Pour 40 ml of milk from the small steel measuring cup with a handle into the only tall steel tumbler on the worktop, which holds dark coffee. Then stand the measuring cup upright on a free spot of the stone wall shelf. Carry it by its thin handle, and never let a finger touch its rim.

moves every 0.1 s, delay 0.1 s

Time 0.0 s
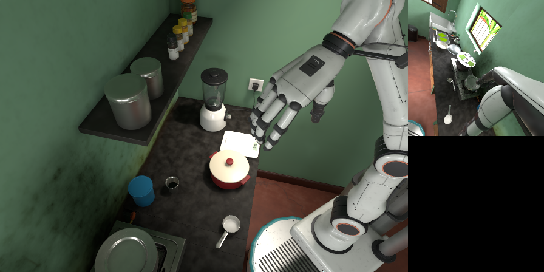C549 R556616354500600500415499448136t521485675i530648677m506649678r482650673l460647646e631639352

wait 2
Ri501500500m501500500r500485502l500497502
Ri503500500m502500500r501441491l502469509
Rm503500500r502416458l509424494
Ri503501500r503428424l511413455
Rr501466433l506444432
Rr501493464l502483451
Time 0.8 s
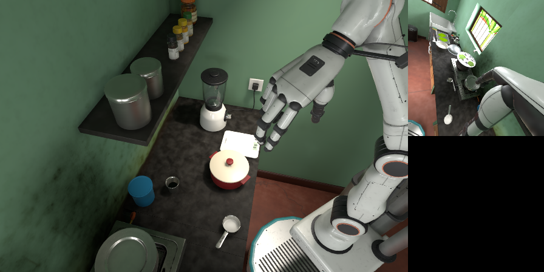C549 R556616354500600500414499448136t521484675i533649677m509649678r485558615l469559624e631639352

Rr501500491l501500480
Ri500499500r501500497l501501493
R500502500t500506502i500494501m500494500
R499505499501498500500t500511502i500489501m500488500
R498510498503496500500t500511501i500492499m500488500
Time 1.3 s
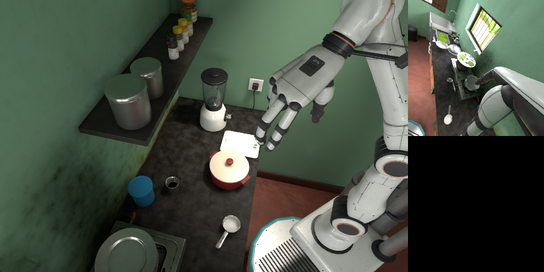C549 R556617354500600500415500448135t521487676i533640680m509646678r486557594l470555585e632639352

R497516497505495499500t500511500i500496498m500488500
R496523496506492499500t500509499i500495498m500488500
R495530495508490499500t500511500i500490500m500488500
R494535494509489500500t500512500i500488500m500488500
R493538493510487500500t500512500i500487500m500488500
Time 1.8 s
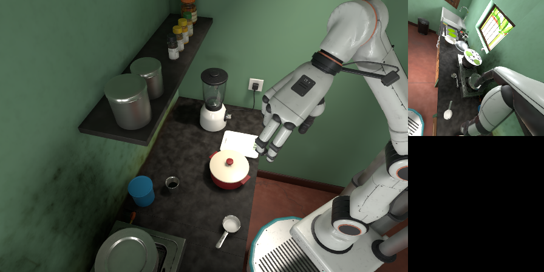C549 R554629353501599512423508436100t522505677i533628678m509626678r486557594l470555585e642639348

R493541494511486499500t500511500i500488500m500488500
R492542494511486499500t500510500i500488500m500488500
R493541494510487500500t500510500i500488500m500488500
R493541494510487500500t500510500i500488500m500488500
R493542493510486499500t500509500i500488500m500488500
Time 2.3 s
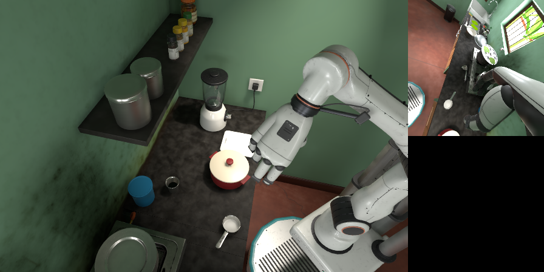C549 R550650351498595531440523424068t522520677i533610678m509609678r486557594l470555585e649640348

R493542493510486499500t500509500i500488500m500488500
R494542494510486499500t500510500i500488500m500488500
R494542495510486500500t500510500i500488500m500489500
R494542494510486500500t500511500i500495500m500495500
R494542494510486499500t500511500i500495500m500497500
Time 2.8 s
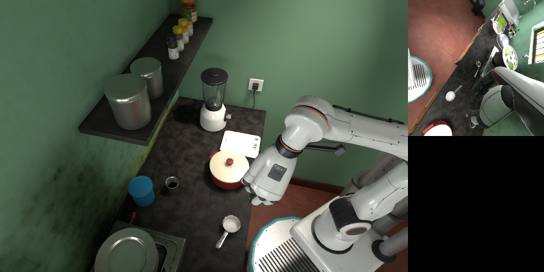C549 R545676348489586550464544417031t522536677i534589678m509589678r486557594l470555585e655641352

R494543495510486499500t500503499i500497499m500497499r500501499l500501499
R494544495510486499500t501510497i499492498m500493497r500501497l501501497
R494543494510486499500t500503500i500499500m501500500r500500501l501500500
R494543495510486499500t500507499i500498500m500499500r500500499l501500499
R494543495510486499500t499496501i501504501m500504501r500500502l500500501
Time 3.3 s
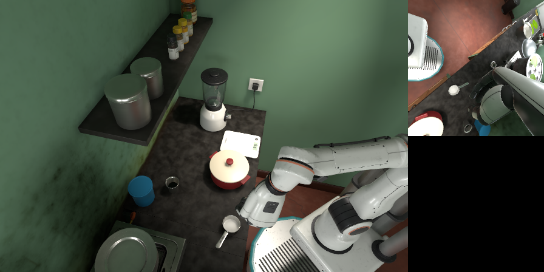C549 R541699346476574563487562422015t522548676i533584677m509584677r486557593l470555584e654641355

R494543495510485499500t499498501m500502501
R494543495510485499500l500500501
R495543496510486499500
R495543496509486499500
R494544496510486499500
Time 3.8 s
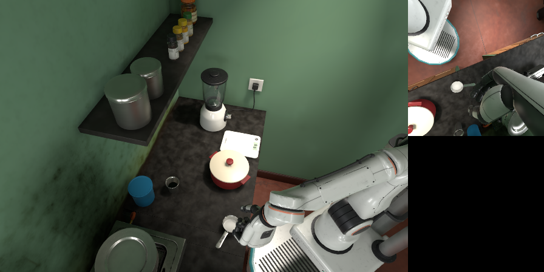C549 R537723344461561569508577437020t521546677i534587678m509587678r486557594l470556585e648640355

R494543496510486499500
R495543496510486499500
R495543497509486498500
R495542498508487498500
R494540500507489499500
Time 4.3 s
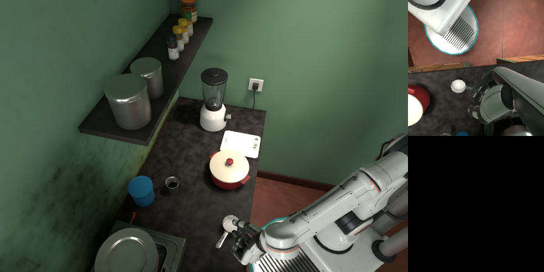C549 R533744342446549568522587455020t521546677i534587678m509587678r486557594l470556585e638639351

R494539501506490499500
R493535503504493499500
R494530505502495500500
R495524505501497500500
R496518505
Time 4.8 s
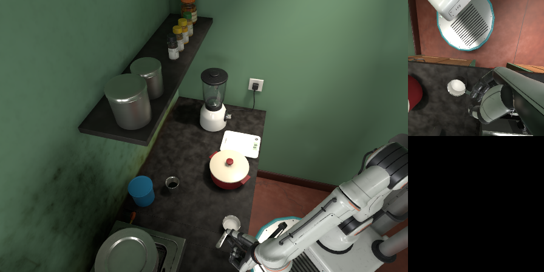C549 R528765343436542565530591470020t521546677i534587678m509587678r486557594l470556585e623640343

R496512504
R498508504
R499503502
hold
hold
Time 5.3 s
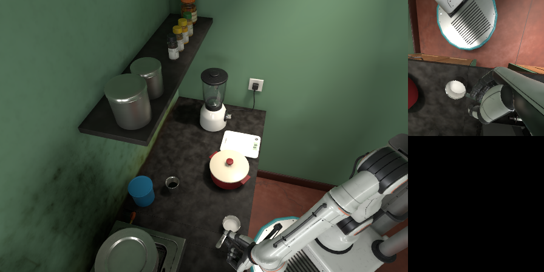C549 R527770344436542564530591470020t521546677i534587678m509587678r486557594l470556585e619641342

hold
hold
hold
R500499501
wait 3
R501502500
R502506498500499500500
R503511496500498500500
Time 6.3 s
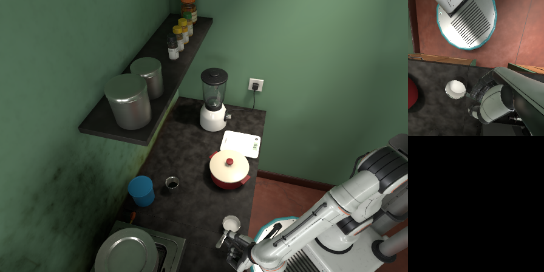C549 R527770344436542564530591470020t521546677i534587678m509587678r486557594l470556585e619641342

R503514495500498500500
R504517494500498500500
R503517494
R501513498499498500500
R498509501
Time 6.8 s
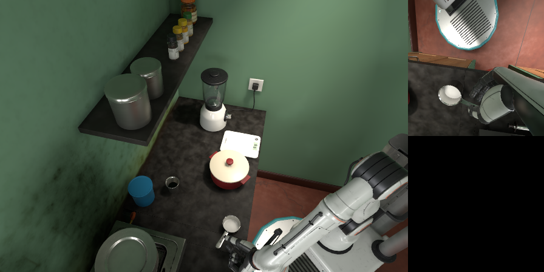C549 R528779341434542563531591472020t521546677i534587678m509587678r486557594l470556585e613643338

R495505505
R492501508
R491499509
R493499508
R495500506
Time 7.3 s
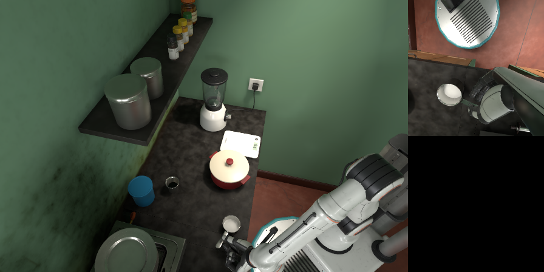C549 R525781344433542561531591471020t521546677i534587678m509587678r486557594l470556585e611643338

R497500503
hold
R500499501
R500499501t500504500i500498500m500496500
Rt500506500i500495500m500494500
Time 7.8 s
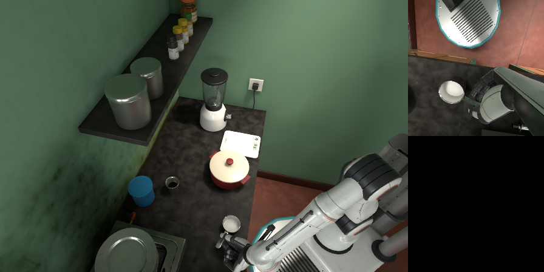C549 R523781345433542561531591471019t521546677i534587678m509586678r486557594l470556585e610644339

Rt500506500
Rt500505500i500495500m500494500
Rt500505500i500495500m500494500
Rt500505500i500495500m500494500
Rt500505500i500495500m500500499
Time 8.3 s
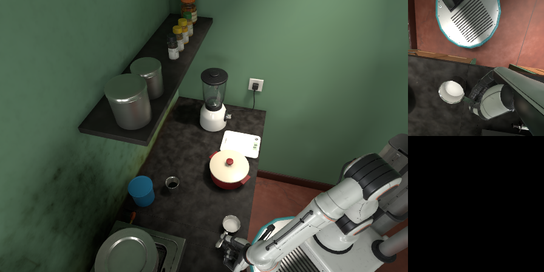C549 R523781345433542561531591471003t521554677i534580678m509578679r486557594l470556585e610644339

Rt500501500i500495500
Rt500504498i499499499m500496498r500500499l500500499
Rt500504498i499499499m500494499r500500496l501500497
Rt500506498i499499499l501500496
Rr500500496
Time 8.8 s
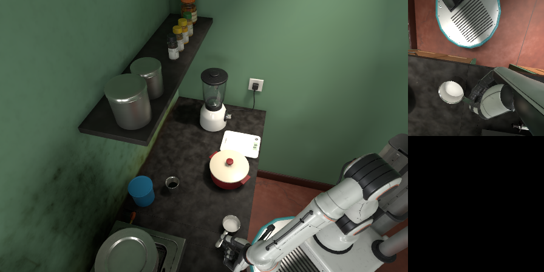C549 R523781345433542561531591471001t521555677i534578678m510577679r486557591l470556582e610644339

Rr500501496l500501497
Rt501505499
hold
hold
R501499500502500501500t501511496i499495498m499493497l501500499
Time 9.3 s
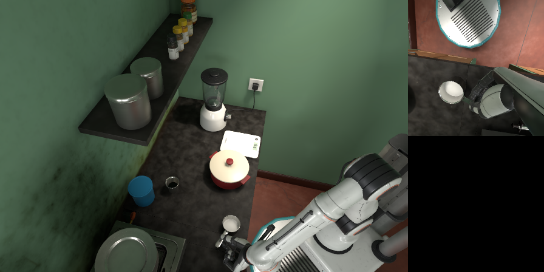C549 R523781345433542561531591471000t521555677i534578678m510577679r486558587l470557579e610644339

R501498500504500502500t502520493i498491497m499489495r500501498l501501498
R501497499506500503500t503528489i497487495m498485493r500501497l500501497
R501496499509499505500m498486493r500501496l500501497
R501496499511499505500i497487495r499501496l500501497
R501495499511499505500t503527489r499501496l500501497
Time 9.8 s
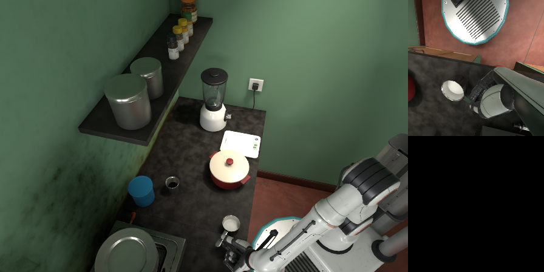C549 R523779345431529566525595484000t521557677i533577678m508574678r486559583l469558575e608645334

R501494499511499505500l500501497
R501493500512499505500r500502498
R501493500512499504500
R501493500511499503500
R501495500509499503500
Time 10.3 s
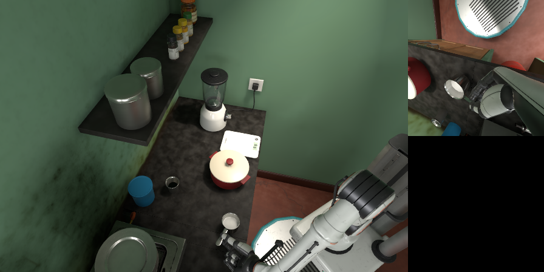C549 R523775345428510568518598505000t521557677i533577678m508573677r486561580l469559572e603648327

R500496500506499502500
R501498500503500501500
hold
hold
hold
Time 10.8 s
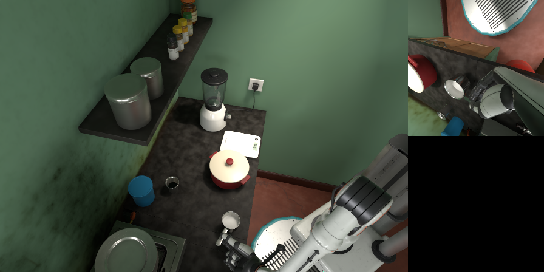C549 R523773345427505569516598510000t521557677i533577678m508573677r486561580l469559572e602650325

R498498503500499500500
R496496504501498500500
R494494507501496499500
R491492509500494499500
R488488513500492500500t501527489i497486494m500490495r500501499
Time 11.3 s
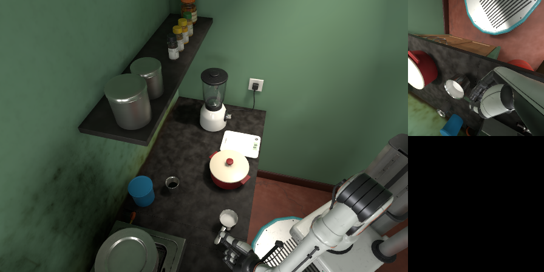C549 R521772347424505565516598511000t521557677i533577678m508573677r486561580l469559572e603649327

R485486515500491500500
R482485517500489499500
R480485519500488499500
R481485520499488498500
R481486519499488498500
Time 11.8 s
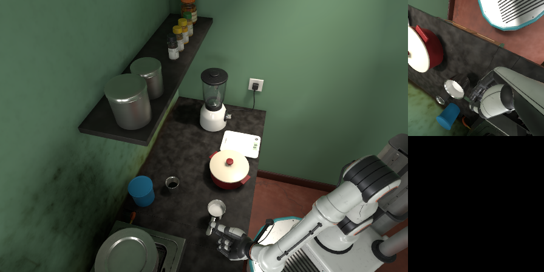C549 R509764356412507547515598513000t521557677i533577678m509573677r486562579l469559572e612643340

R480486520498487498500
R480487521496488497500
R481487522495488497500
R481488521495488497500
R483490521495489497500
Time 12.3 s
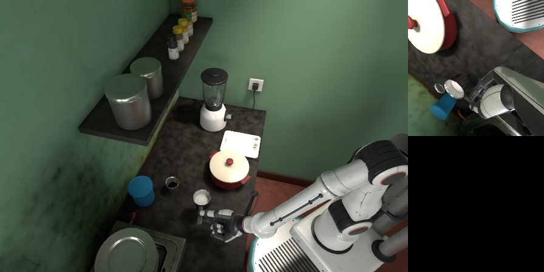C549 R499758365405513527516598510000t521557677i533577678m509573677r486562579l469559572e619641347

R483490521494490497500
R483491521493490497500
R484492520492490497500
R484494519492490497500
R484493518492490497500
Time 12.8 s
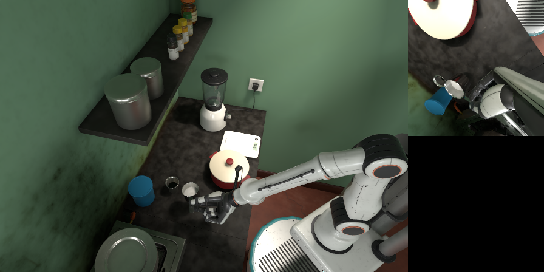C549 R488754375402521503521598499000t521557677i533577678m509573677r486562579l469559572e620640353

R484494518492490498500
R485495518492490499500
R486495517491490499500
R487495518491490499500
R489496517492490500500
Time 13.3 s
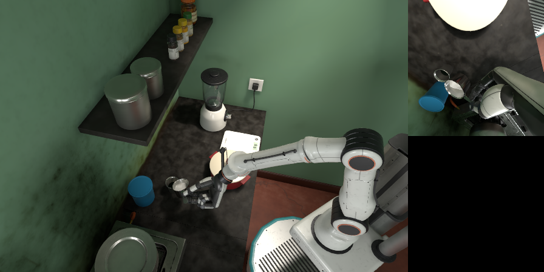C549 R480751384405523480526596486000t521557677i533577678m509573677r486562579l469559572e610644362

R491497515494491500500
R493498513495493501500
R496498510496495501500
R498498507497497501500
R499498504499498501500
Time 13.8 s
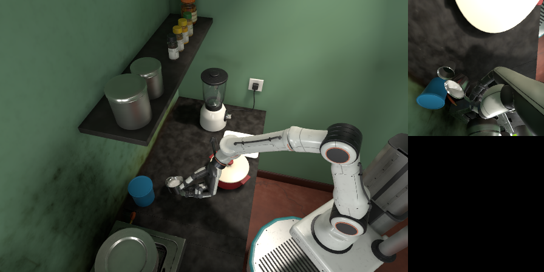C549 R477750390408520467528594480000t521557677i533577678m509573677r486562579l469559572e602648370

hold
hold
hold
Rt500527489i498487495
hold
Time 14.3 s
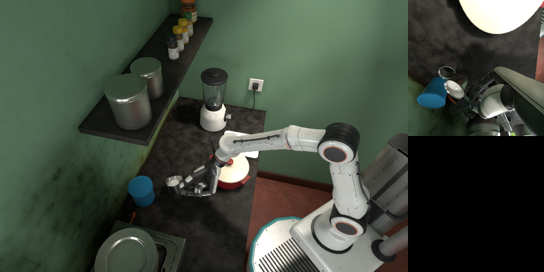C549 R477750390408520466527594480000t521557677i533577678m509573677r486562579l469559572e602648370

R501498499
hold
hold
R501499499
hold
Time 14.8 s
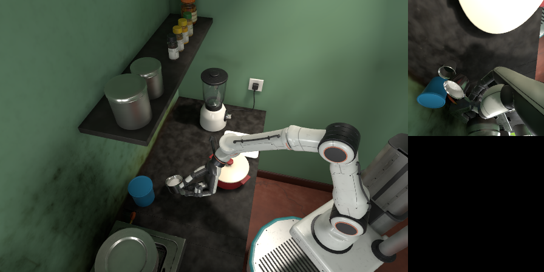C549 R477750390408520466527594480000t521557677i534576678m509573677r486562579l469559572e602648370

hold
hold
hold
hold
hold
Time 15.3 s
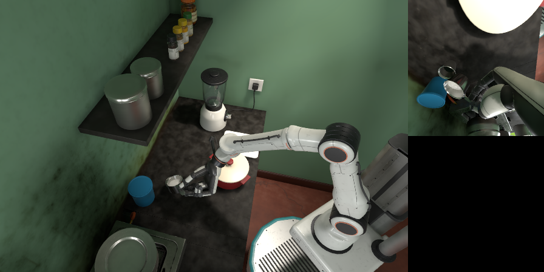C549 R477750390408520466527594480000t521557677i534576678m509573677r486562579l469559572e602648370

hold
hold
hold
hold
hold
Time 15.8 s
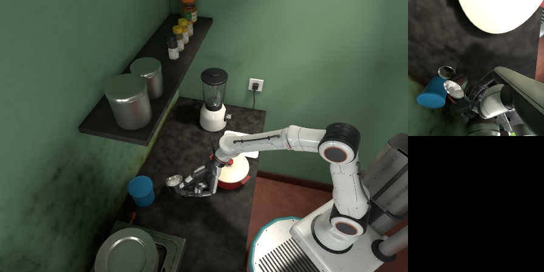C549 R477750390408520466527594480000t521557677i534576678m509573677r486562579l469559572e602648370

hold
hold
hold
hold
hold
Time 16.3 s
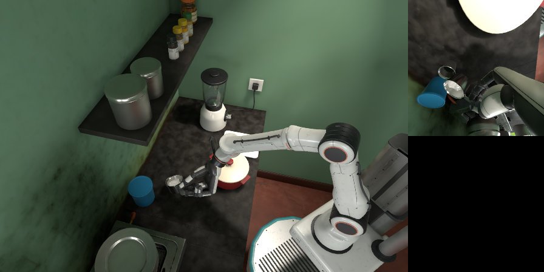C549 R477750390408520466527594480000t521557677i534576678m509573677r486562579l469559572e602648370

hold
hold
hold
hold
hold
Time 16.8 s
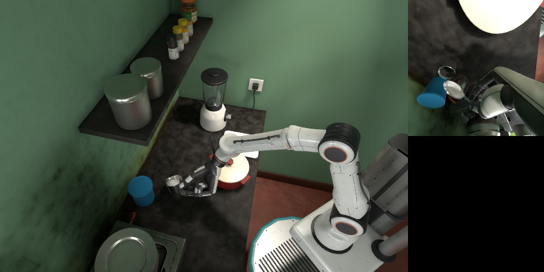C549 R477750390408520466527594480000t521557677i534576678m509573677r486562579l469559572e602648370

hold
hold
hold
hold
hold
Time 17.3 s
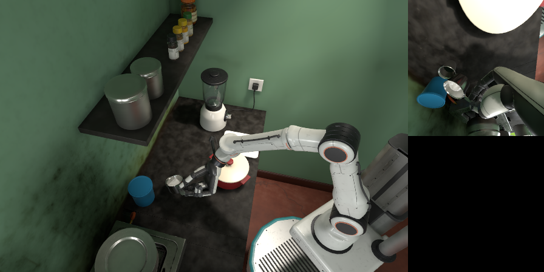C549 R477750390408520466527594480000t521557677i534576678m509573677r486562579l469559572e602648370

hold
hold
hold
hold
hold
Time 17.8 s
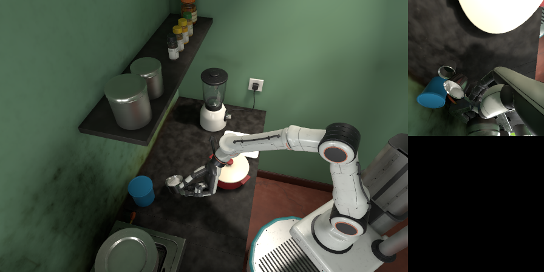C549 R477750390408520466527594480000t521557677i534576678m509573678r486562579l469559572e602648370

hold
hold
hold
hold
hold
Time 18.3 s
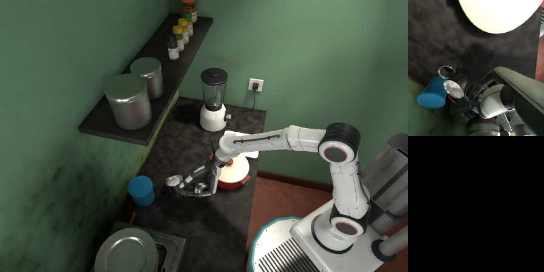C549 R477750390408520466527594480000t521557677i534576678m509573677r486562579l469559572e602648370

hold
hold
hold
hold
hold
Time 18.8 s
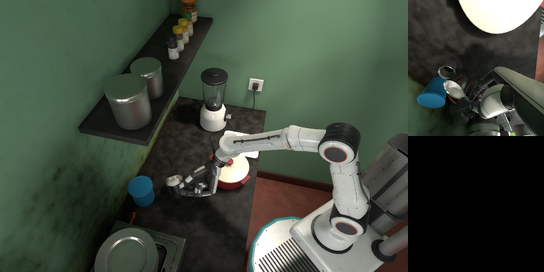C549 R477750390408520466527594480000t521557677i534576678m509573677r486562579l469559572e602648370

hold
hold
hold
hold
hold
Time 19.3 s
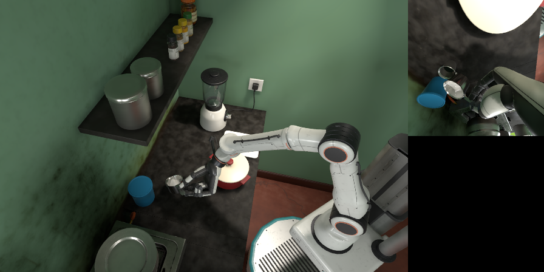C549 R477750390408520466527594480000t521557677i534576678m509573678r486562579l469559572e602648370

hold
hold
hold
hold
hold
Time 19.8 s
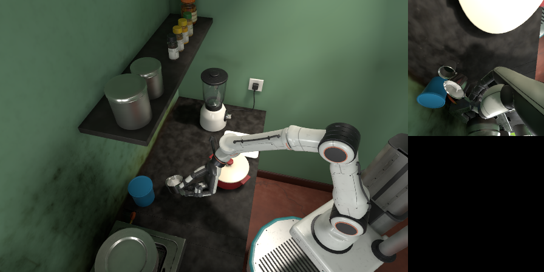C549 R477750390408520466527594480000t521557677i534576678m509573678r486562579l469559572e602648370

hold
hold
hold
hold
hold
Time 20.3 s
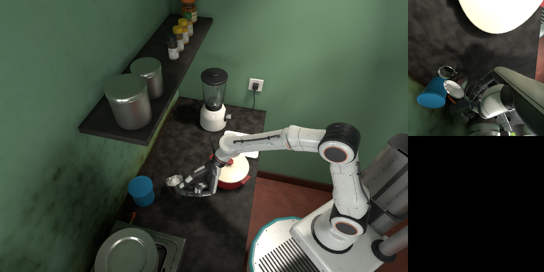C549 R477750390408520466527594480000t521557677i534576678m509573678r486562579l469559572e602648370

hold
hold
hold
hold
hold
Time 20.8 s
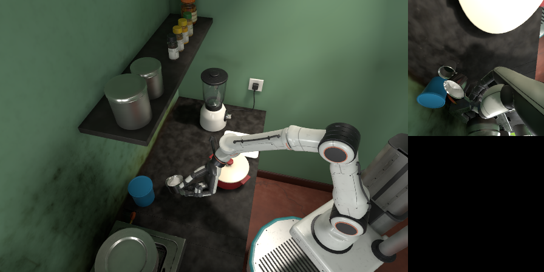C549 R477750390408520466527594480000t521557677i534576678m509573678r486562579l469559572e602648370

hold
hold
hold
hold
hold
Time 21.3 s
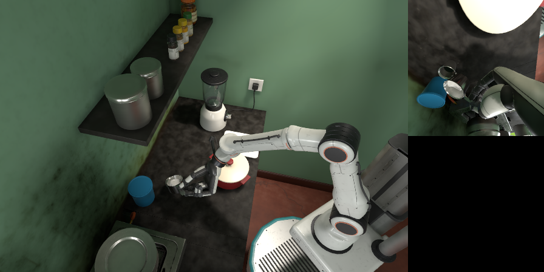C549 R477750390408520466527594480000t521557677i534576678m509574678r486562579l469559572e602648370

hold
hold
hold
Ri496486494
hold
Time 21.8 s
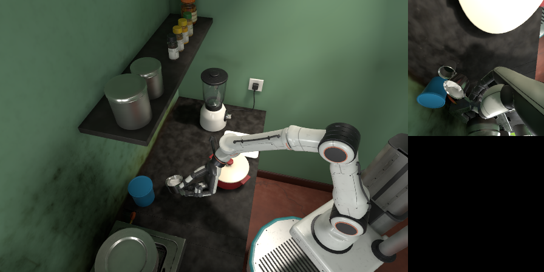C549 R477750390408520466527594480000t521557677i534576678m509574678r486562579l469559572e602648370

hold
hold
hold
hold
hold
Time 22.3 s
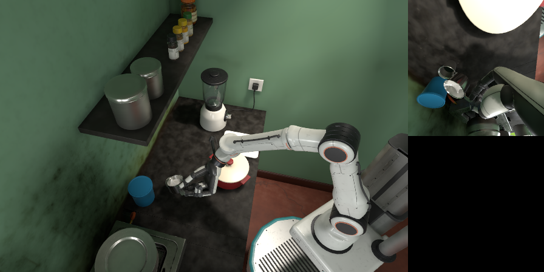C549 R477750390408520466527594480000t521557677i533576678m509573678r486562579l469559572e602648370

hold
hold
hold
hold
hold
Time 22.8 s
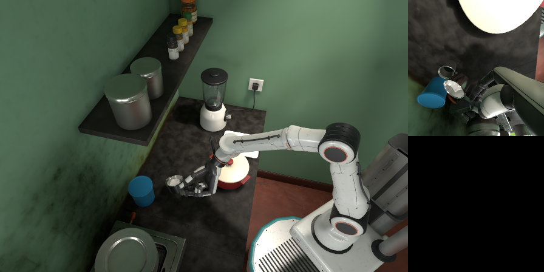C549 R477750390408520466527594480000t521557677i533576678m509574678r486562579l469559572e602648370

hold
hold
hold
hold
hold
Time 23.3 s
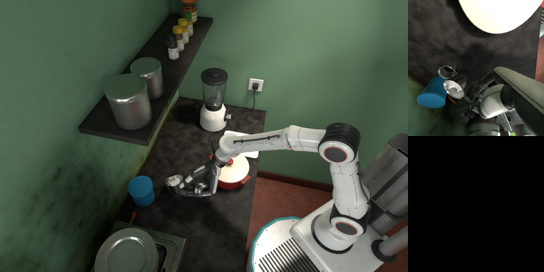C549 R477750390408520466527594480000t521557677i533576678m509574678r486562579l469559572e602648370

hold
hold
hold
hold
hold
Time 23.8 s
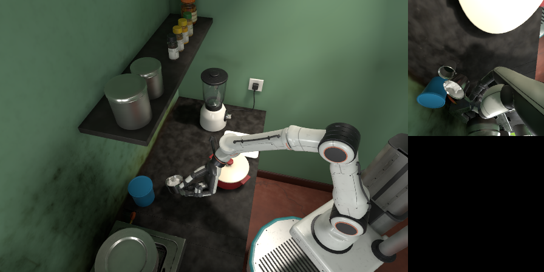C549 R477750390408520466527594480000t521557677i533576678m509574678r486562579l469559572e602648370

hold
hold
hold
hold
hold
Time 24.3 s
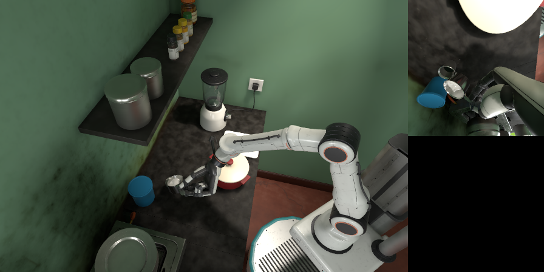C549 R477750390408520466527594480000t521557677i533576678m509574678r486562579l469559572e602648370

hold
hold
hold
hold
hold
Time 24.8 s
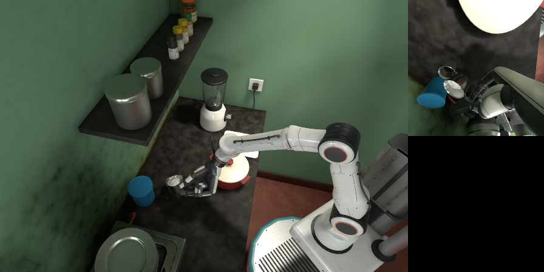C549 R477750390408520466527594480000t521557676i533576678m509574678r486562579l469559572e602648370

hold
hold
hold
hold
hold
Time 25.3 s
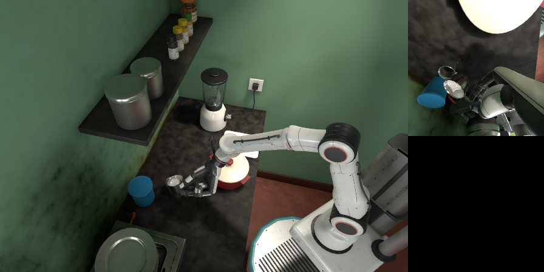C549 R477750390408520466527594480000t521557676i533576678m509574678r486562579l469559572e602648370

hold
hold
hold
hold
hold
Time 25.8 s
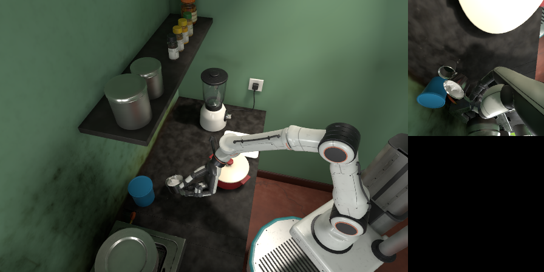C549 R477750390408520466527594480000t521557676i533576678m509574678r486562579l469559572e602648370

hold
hold
hold
hold
hold
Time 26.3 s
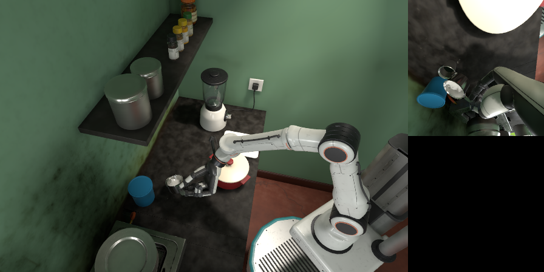C549 R477750390408520466527594480000t521557676i533576678m509574678r486562579l469559572e602648370

hold
hold
hold
hold
hold
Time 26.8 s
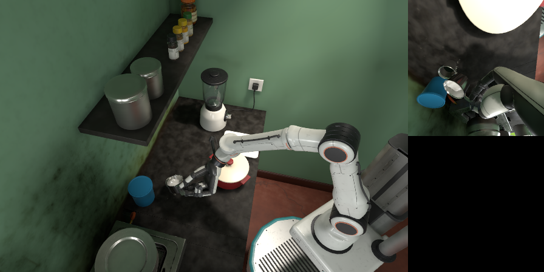C549 R477750390408520466527594480000t521557676i533576678m509574678r486562579l469559572e602648370

hold
hold
hold
hold
hold
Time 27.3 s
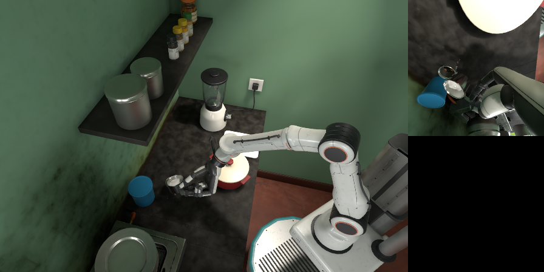C549 R477750390408520466527594480000t521557676i533576678m509574678r486562579l469559572e602648370

hold
hold
hold
hold
hold
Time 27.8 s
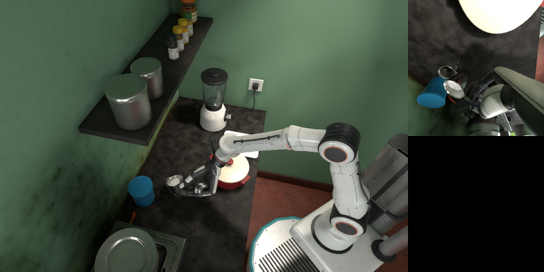C549 R477750390408520466527594480000t521557676i533576678m509574678r486562579l469559572e602648370

hold
Rt501526490i497487495m499488494
hold
hold
hold
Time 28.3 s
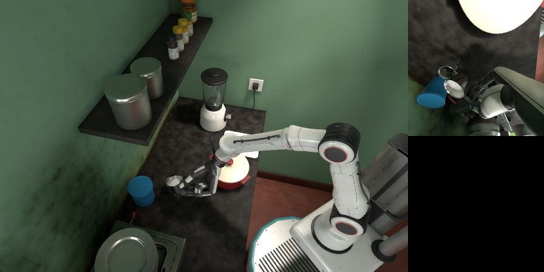C549 R477750390408520466527594480000t521557677i533577678m509573678r486562579l469559572e602648370

hold
hold
hold
hold
hold
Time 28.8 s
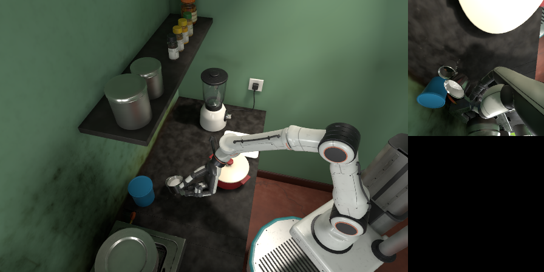C549 R477750390408520466527594480000t521557677i533577678m509573678r486562579l469559572e602648370

hold
hold
hold
hold
hold
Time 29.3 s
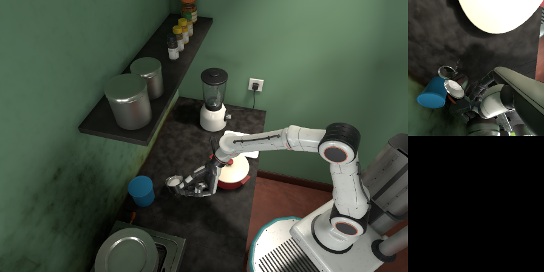C549 R477750390408520466527594480000t521557677i533577678m509573678r486562579l469559572e602648370

hold
hold
hold
hold
hold
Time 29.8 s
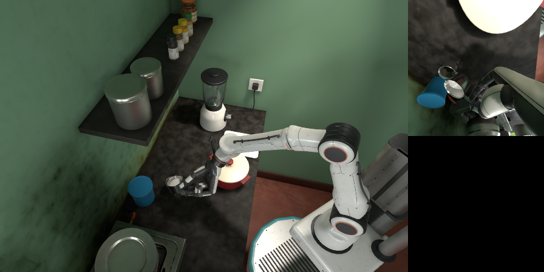C549 R477750390408520466527594480000t521557677i533577678m509573678r486562579l469559572e602648370

hold
hold
hold
hold
hold
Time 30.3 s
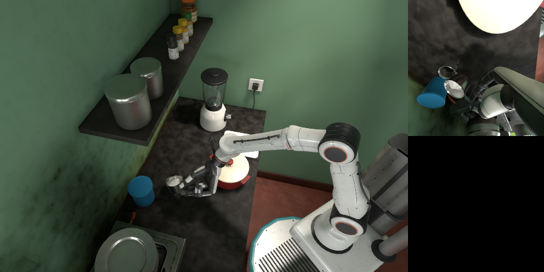C549 R477750390408520466527594480000t521557677i533577678m509573678r486562579l469559572e602648370

hold
hold
hold
hold
hold
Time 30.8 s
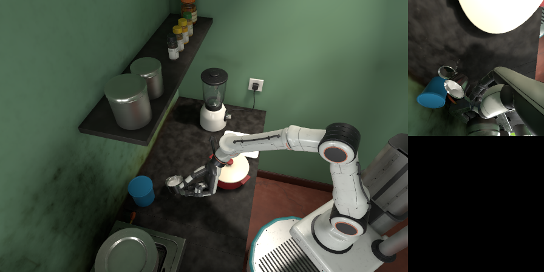C549 R477750390408520466527594480000t521557677i533577678m509573678r486562579l469559572e602648370

hold
hold
hold
hold
hold
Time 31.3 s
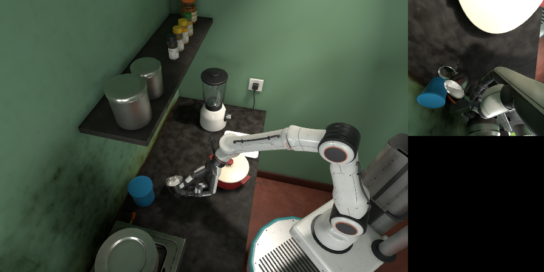C549 R477750390408520466527594480000t521557677i533577678m509574678r486562579l469559572e602648370

hold
hold
hold
hold
hold
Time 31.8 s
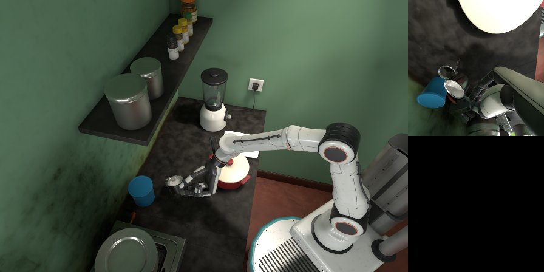C549 R477750390408520466527594480000t521557677i533577678m509573678r486562579l469559572e602648370

hold
hold
hold
hold
hold
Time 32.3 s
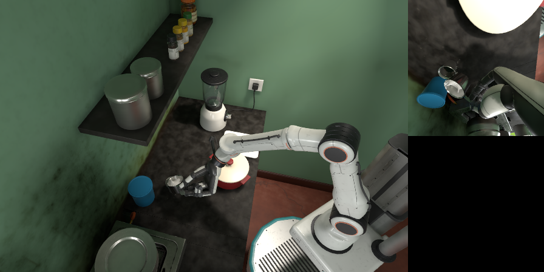C549 R477750390408520466527594480000t521557677i533577678m509574678r486562579l469559572e602648370

hold
hold
hold
R501499499500500501500
R501499499500500502500
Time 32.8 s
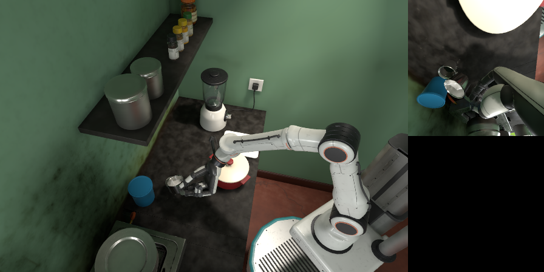C549 R477750390408519466527594480000t521557677i533577678m509574678r486562579l469559572e602648370

R502500498501500503500
R502500498503500504500
R502501497504500505500
R502501496504500506500
R503503496505500507500
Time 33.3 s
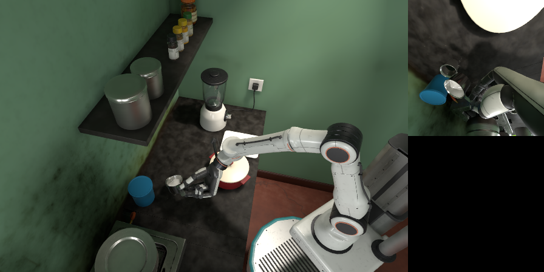C549 R477750389407513466519597485000t521557677i533577678m509574678r486562579l469559572e603647369

R503504497506500508500
R503506497507500507500
R502507498507500506500
R502507498507500505500
R502507498506501505500
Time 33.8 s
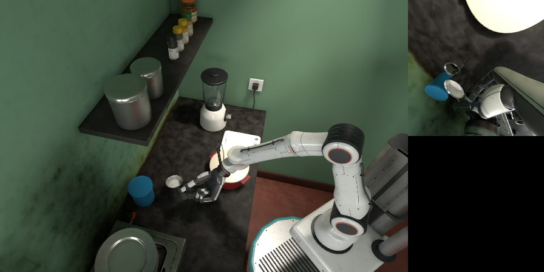C549 R478754388406506467507600497000t521557677i533577678m509573678r486562579l469559572e604647368

R502505498505501504500
R502504498505500503500
R501503499
R501502500502500501500
hold
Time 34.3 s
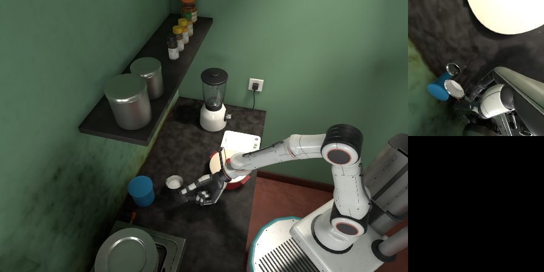C549 R478756387406504467502600504000t521557677i533577678m509573678r486562579l469559572e603647368

R501499499500501500500
hold
hold
R501497500500500499500t501525490m498487493
R501495500498500498500
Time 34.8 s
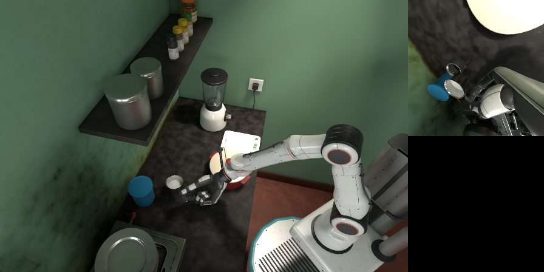C549 R478756387405504468503600504000t521557677i533577678m509573678r486562579l469559572e603647367

R501492501495500497500
R500490501493500496500
R499490502492500495500
R499492502491500494500
R499494503490500493500
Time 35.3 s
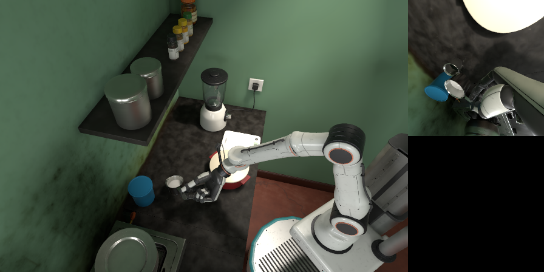C549 R478752388406508468512599490000t521557676i533577678m508573677r486562579l469559572e604647368

R498496504490500493500
R498497504490500494500
R498498504490500495500
R498497504491499495500
R498497504491499495500
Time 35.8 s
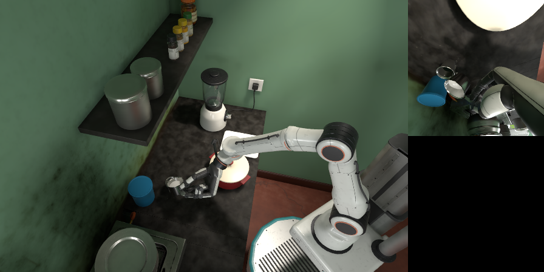C549 R477751390407514466524593471000t520557676i533577678m508573677r486562579l469559572e600650373

R498497504492500496500
R498497504493500496500
R498496504494500496500
R498497504494500497500
R498497503494500497500
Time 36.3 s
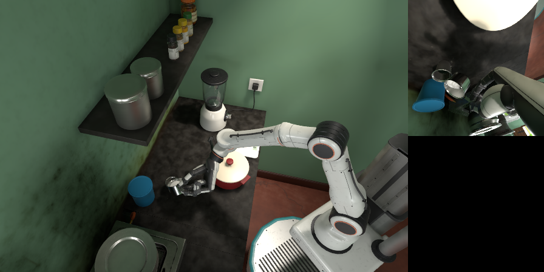C549 R475750392408517464532585458000t520557676i533577678m508573677r486562579l469559572e597653377

R498497503494500497500
R498496503495499498500
R499496504495499498500
R499497504495500497500
R498497503495500497500
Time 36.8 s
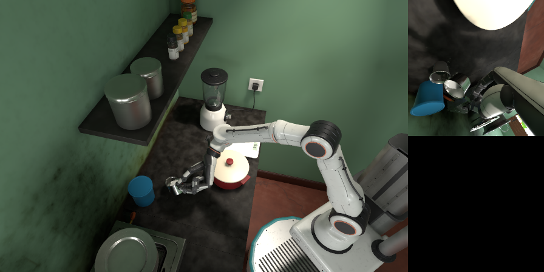C549 R474749394410519462538578450000t520557676i533577678m508573677r486562579l469559572e593656380

R498497503495500498500
R498497504495500498500
R498497504495500497500
R498497503495500497500
R499497503495500498500
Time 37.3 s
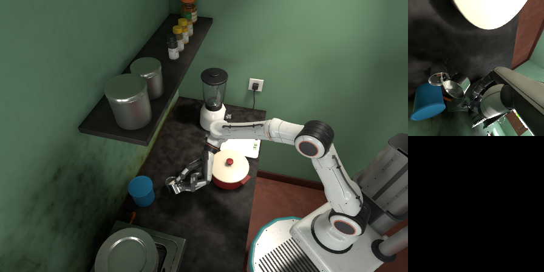C549 R473748396411521460542571443000t520557676i533577678m508573678r486562579l469559572e591659383

R499497504495500498500
R498497504495500497500
R498497504495500497500
R497498504495500497500
R498497505495500498500
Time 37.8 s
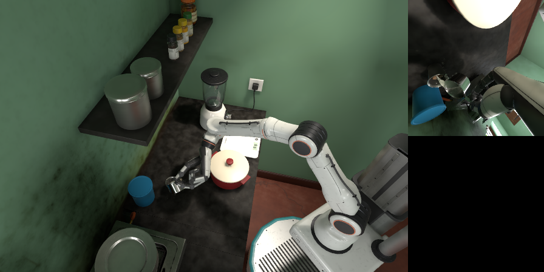C549 R471747399412522458546561436000t520557677i533576678m508573678r486562579l469559572e587664388

R498498504495500498500
R498498504495500498500
R498498503495500498500
R498497502496500498500
R500499501
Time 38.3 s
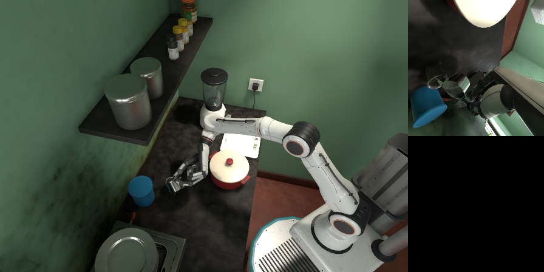C549 R470746401413522456549553431000t520557677i533576678m508573678r486562579l469559572e584668391

R500499500
hold
hold
R501499500499500500500t500525490m500488493
hold
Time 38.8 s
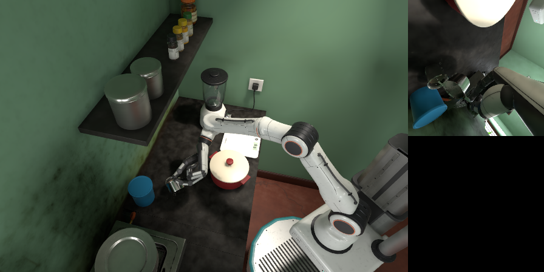C549 R470746401413522456549553430000t520557677i533576678m508573678r486562579l469559572e584669391

hold
R501499498501500501500
R503499497503500502500
R504499495505500503500
R506500492509500505500
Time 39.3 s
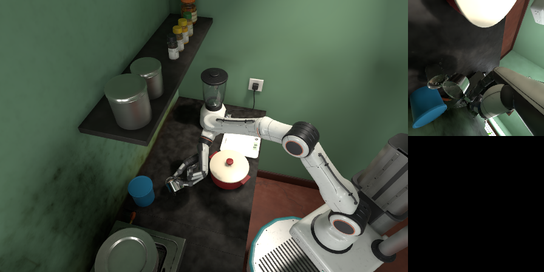C549 R470747400413522456548556432000t520557676i533576678m509574677r486562579l469559572e585667390

R507501489512500507500
R508502487513500508500
R508503488514500508500
R508503489515500508500
R508503489514500508500
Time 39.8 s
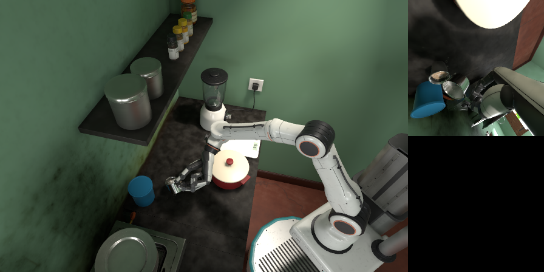C549 R473748395410518461537578449000t520557676i533576678m509574677r486562579l469559572e593656381

R508504489514501508500
R507504490515501508500
R506503491515500508500
R506502492514500508500
R505502492514500508500
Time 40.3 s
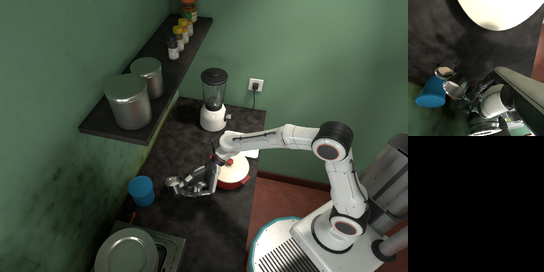C549 R476751390407512466522594472000t520557676i533576678m509574677r486562579l469559572e601649373

R505502493514500508500
R504504494514501508500
R503506495514501508500
R503509495513500508500
R503509497511500507500
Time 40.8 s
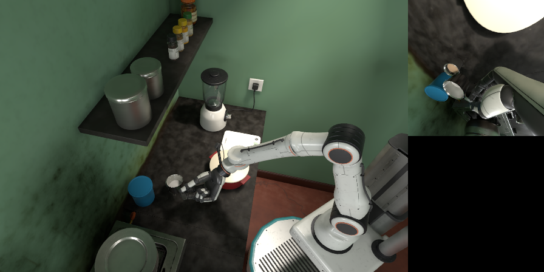C549 R478753388406507468508600496000t520557676i533576678m509574677r486562579l469559572e604647368

R502507498508501505500
R501505499505501503500
hold
Rt501524491m499487493
hold
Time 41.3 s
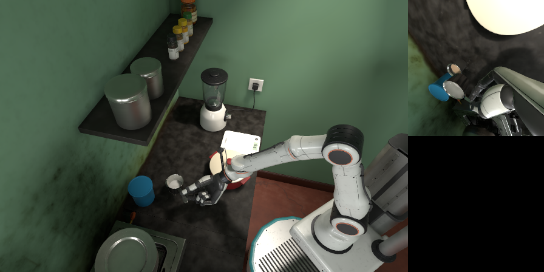C549 R478757387405504469502600506000t520557676i533576678m509574677r486562579l469559572e603647367

hold
R501496500
R502491501
R504485503501500500500
R505480505
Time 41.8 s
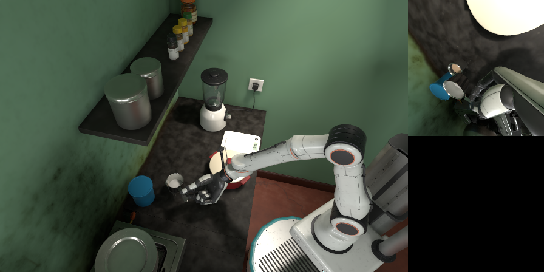C549 R479754388405504469502600507000t521557677i533576678m510574677r486562579l469559572e605646367

R507473508501501501500
R509466510
R511460513501501501500
R512455516501502502500
R513454518501502502500
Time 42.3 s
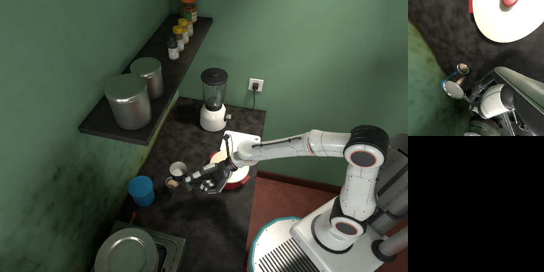C549 R484737394404504471501600508000t521557677i533576678m510574677r486562579l469559572e616642362

R514453520501503501500
R515453521501503501500
R516453522500503501500
R515454524500503501500
R515454525501503501500
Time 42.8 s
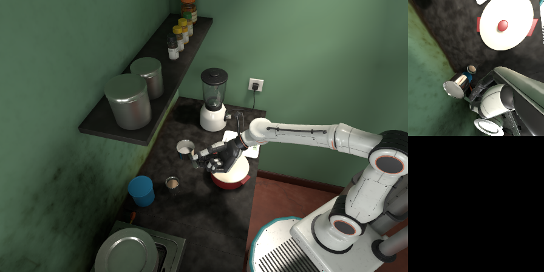C549 R492712405403503476501600509000t521557677i533576678m510574677r486562579l469559572e630639355

R514453524501504501500
R514453524500504501500
R513453524500504501500
R512453525500504501500
R511453524500504501500
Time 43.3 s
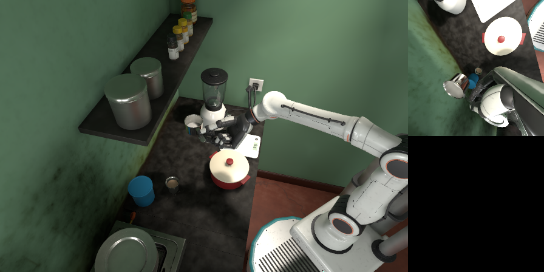C549 R501685420401503484501600509000t521557677i533576678m510574677r486562579l469559572e636639350

R510454523500503501500
R508453522501503501500
R506453520501504501500t502525491i498488495
R504452519500504501500
R503452518500503501500
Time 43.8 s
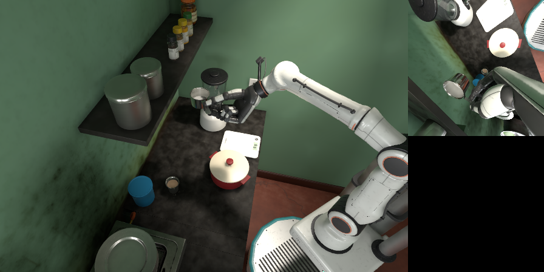C549 R505659432400503491502600509000t521557677i534576678m510574677r486562579l469559572e634639352

R501452516
R500453513501502502500
R499457511
R498462508500502501500
R497470506500501501500
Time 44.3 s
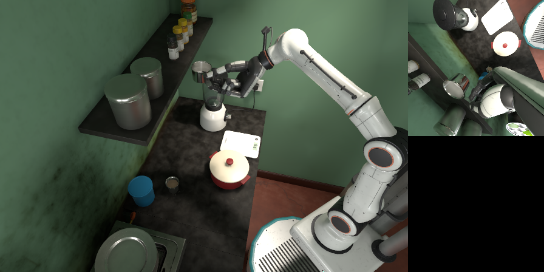C549 R505635440400503494503600509000t521557677i534576678m510574677r486562579l469559572e628640360

R497476503
R498483502
R499489501
R500495500
hold
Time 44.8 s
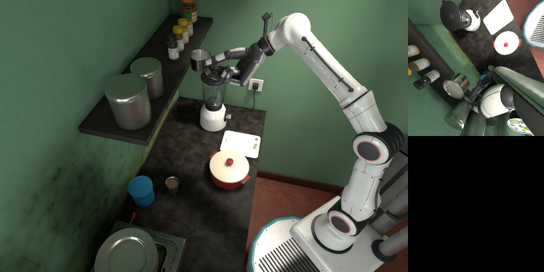C549 R504628441400502494502600509000t521557677i534576678m510574677r486562579l469559572e624641365

hold
hold
R496499499
R491499500501501500500
R483500501
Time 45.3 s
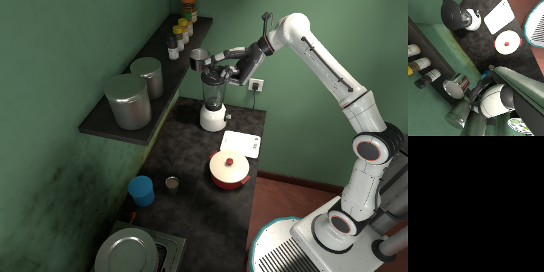C549 R502627441400502495502600509000t521557677i534576678m510574677r486562579l469559572e624641365

R477500502501501500500
R470500503
R467500503501502500500
R467502504501502499500
R468502503501502499500
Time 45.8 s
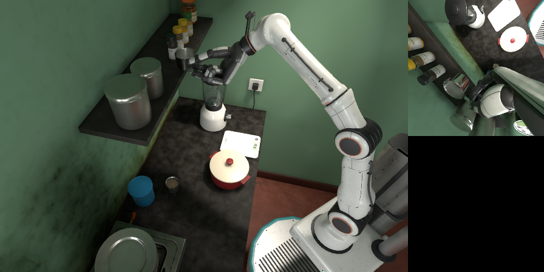C549 R488628443400504497503599510000t521557677i534576678m510574677r486562579l469559572e615644372

R471504504500503499500
R475505504500503498500
R481507503501502497500
R485507502501501497500
R491506501500500497500
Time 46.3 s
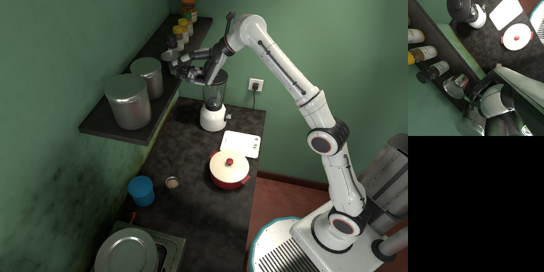C549 R473633446401510501510599511000t521557677i534576678m510574677r486562579l469559572e597655383

R496506501500500498500
R499506500501500499500
R501503498
R501501498500500500500
R501501500
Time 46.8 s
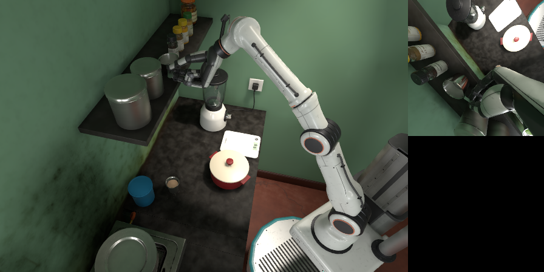C549 R472636446401513501513599511000t521557677i534576678m510574677r486562579l469559572e595657384

R501501500
hold
hold
hold
Rt503525490m498486492
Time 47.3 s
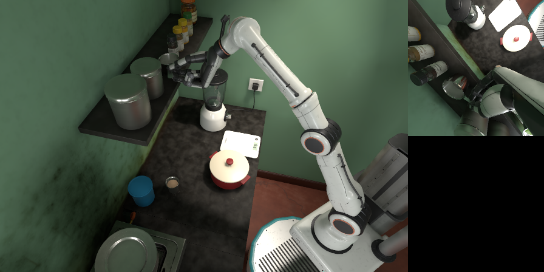C549 R472636447401513501513599511000t521557677i534576678m510574677r486562579l469559572e595656384

Rt502519493i498491497m498489495
Rt501506498i499497499m499496498
Rt500499500i500501500m500501500
Rt500499500i500501500m501501500
Rt500499500i500502500m501502500
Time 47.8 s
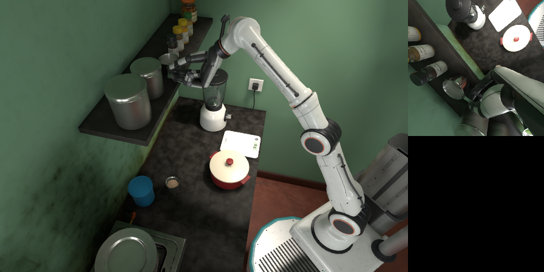C549 R472636447401513501513599511000t521555677i534578678m510576678r486562579l469559572e595656384

Rt500498500i500502500m500502500
Rt500494500i500506500m500507500r500499502l500499502
Ri500508500m499507500r500500505
Ri500505500r500499506l501497507
Ri500501500r500495507l501498505
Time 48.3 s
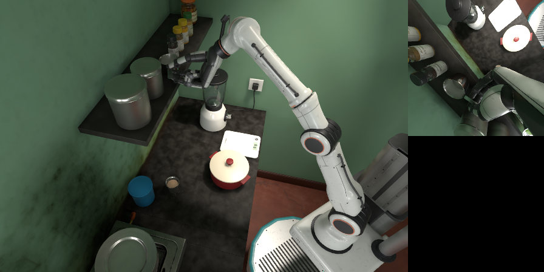C549 R472636447401513501513599511014t521549677i534586678m509583678r486561584l469558575e595656384

Ri500498500r500497508l502497505
Rl501499506
R502498499r500501504
R504498499r500500503
R508498499t500498500i500502500m500502500
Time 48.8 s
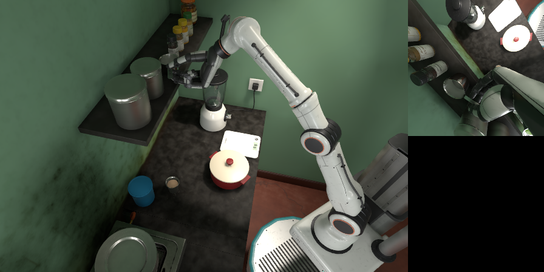C549 R472636447401513501513599511013t521549677i534584678m509584678r486558592l470555584e596656384

R514499499t500493500i500507500m500508500l500500501
R521498499t500492500i500508500m500508500
R527496498
R533494497
R539491496
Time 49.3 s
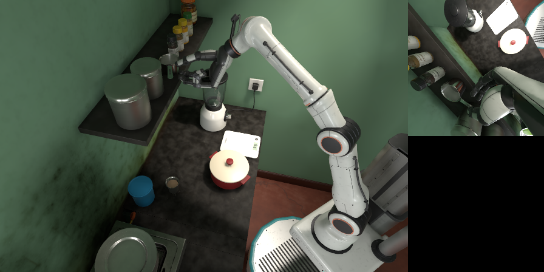C549 R484635446401512501512599511029t521541677i534592678m509592678r486557594l470555585e608648376

R544488495
R545487494
R541488494
R532491496
R520494497
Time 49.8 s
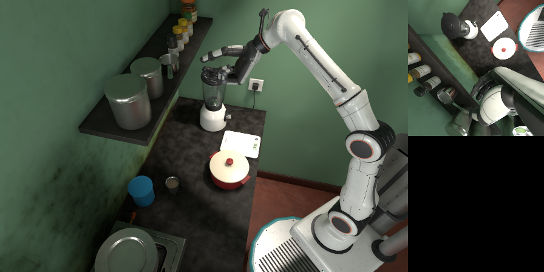C549 R506629444401512501512599511030t521541677i534592678m509592678r486557594l470555585e622642366

R509497498
hold
hold
hold
hold
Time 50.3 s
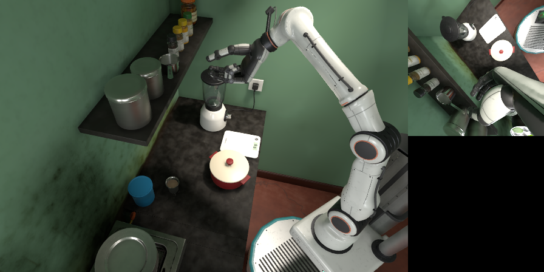C549 R508628444401513501513599511030t521541677i534592678m509592678r486557594l470555585e623641366

hold
hold
hold
hold
hold
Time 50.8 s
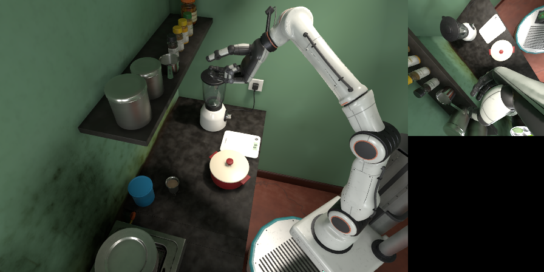C549 R508628444401513501513599511030t521541677i534592678m509592678r486557594l470555585e623641366

hold
hold
hold
hold
hold
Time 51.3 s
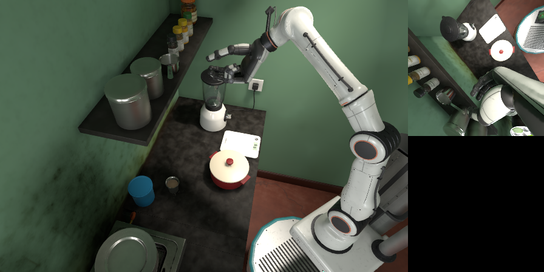C549 R508628444401513501513599511030t521541677i534592678m509592678r486557594l470555585e623641366

hold
hold
hold
hold
hold
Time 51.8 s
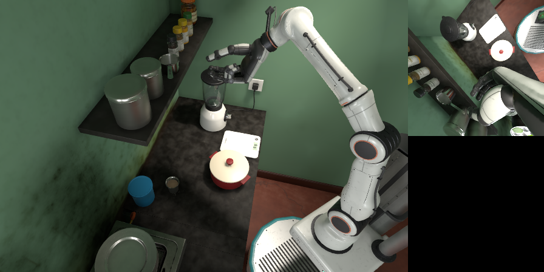C549 R508628444401513501513599511030t521541677i534592678m509592678r486557594l470555585e623641366

done
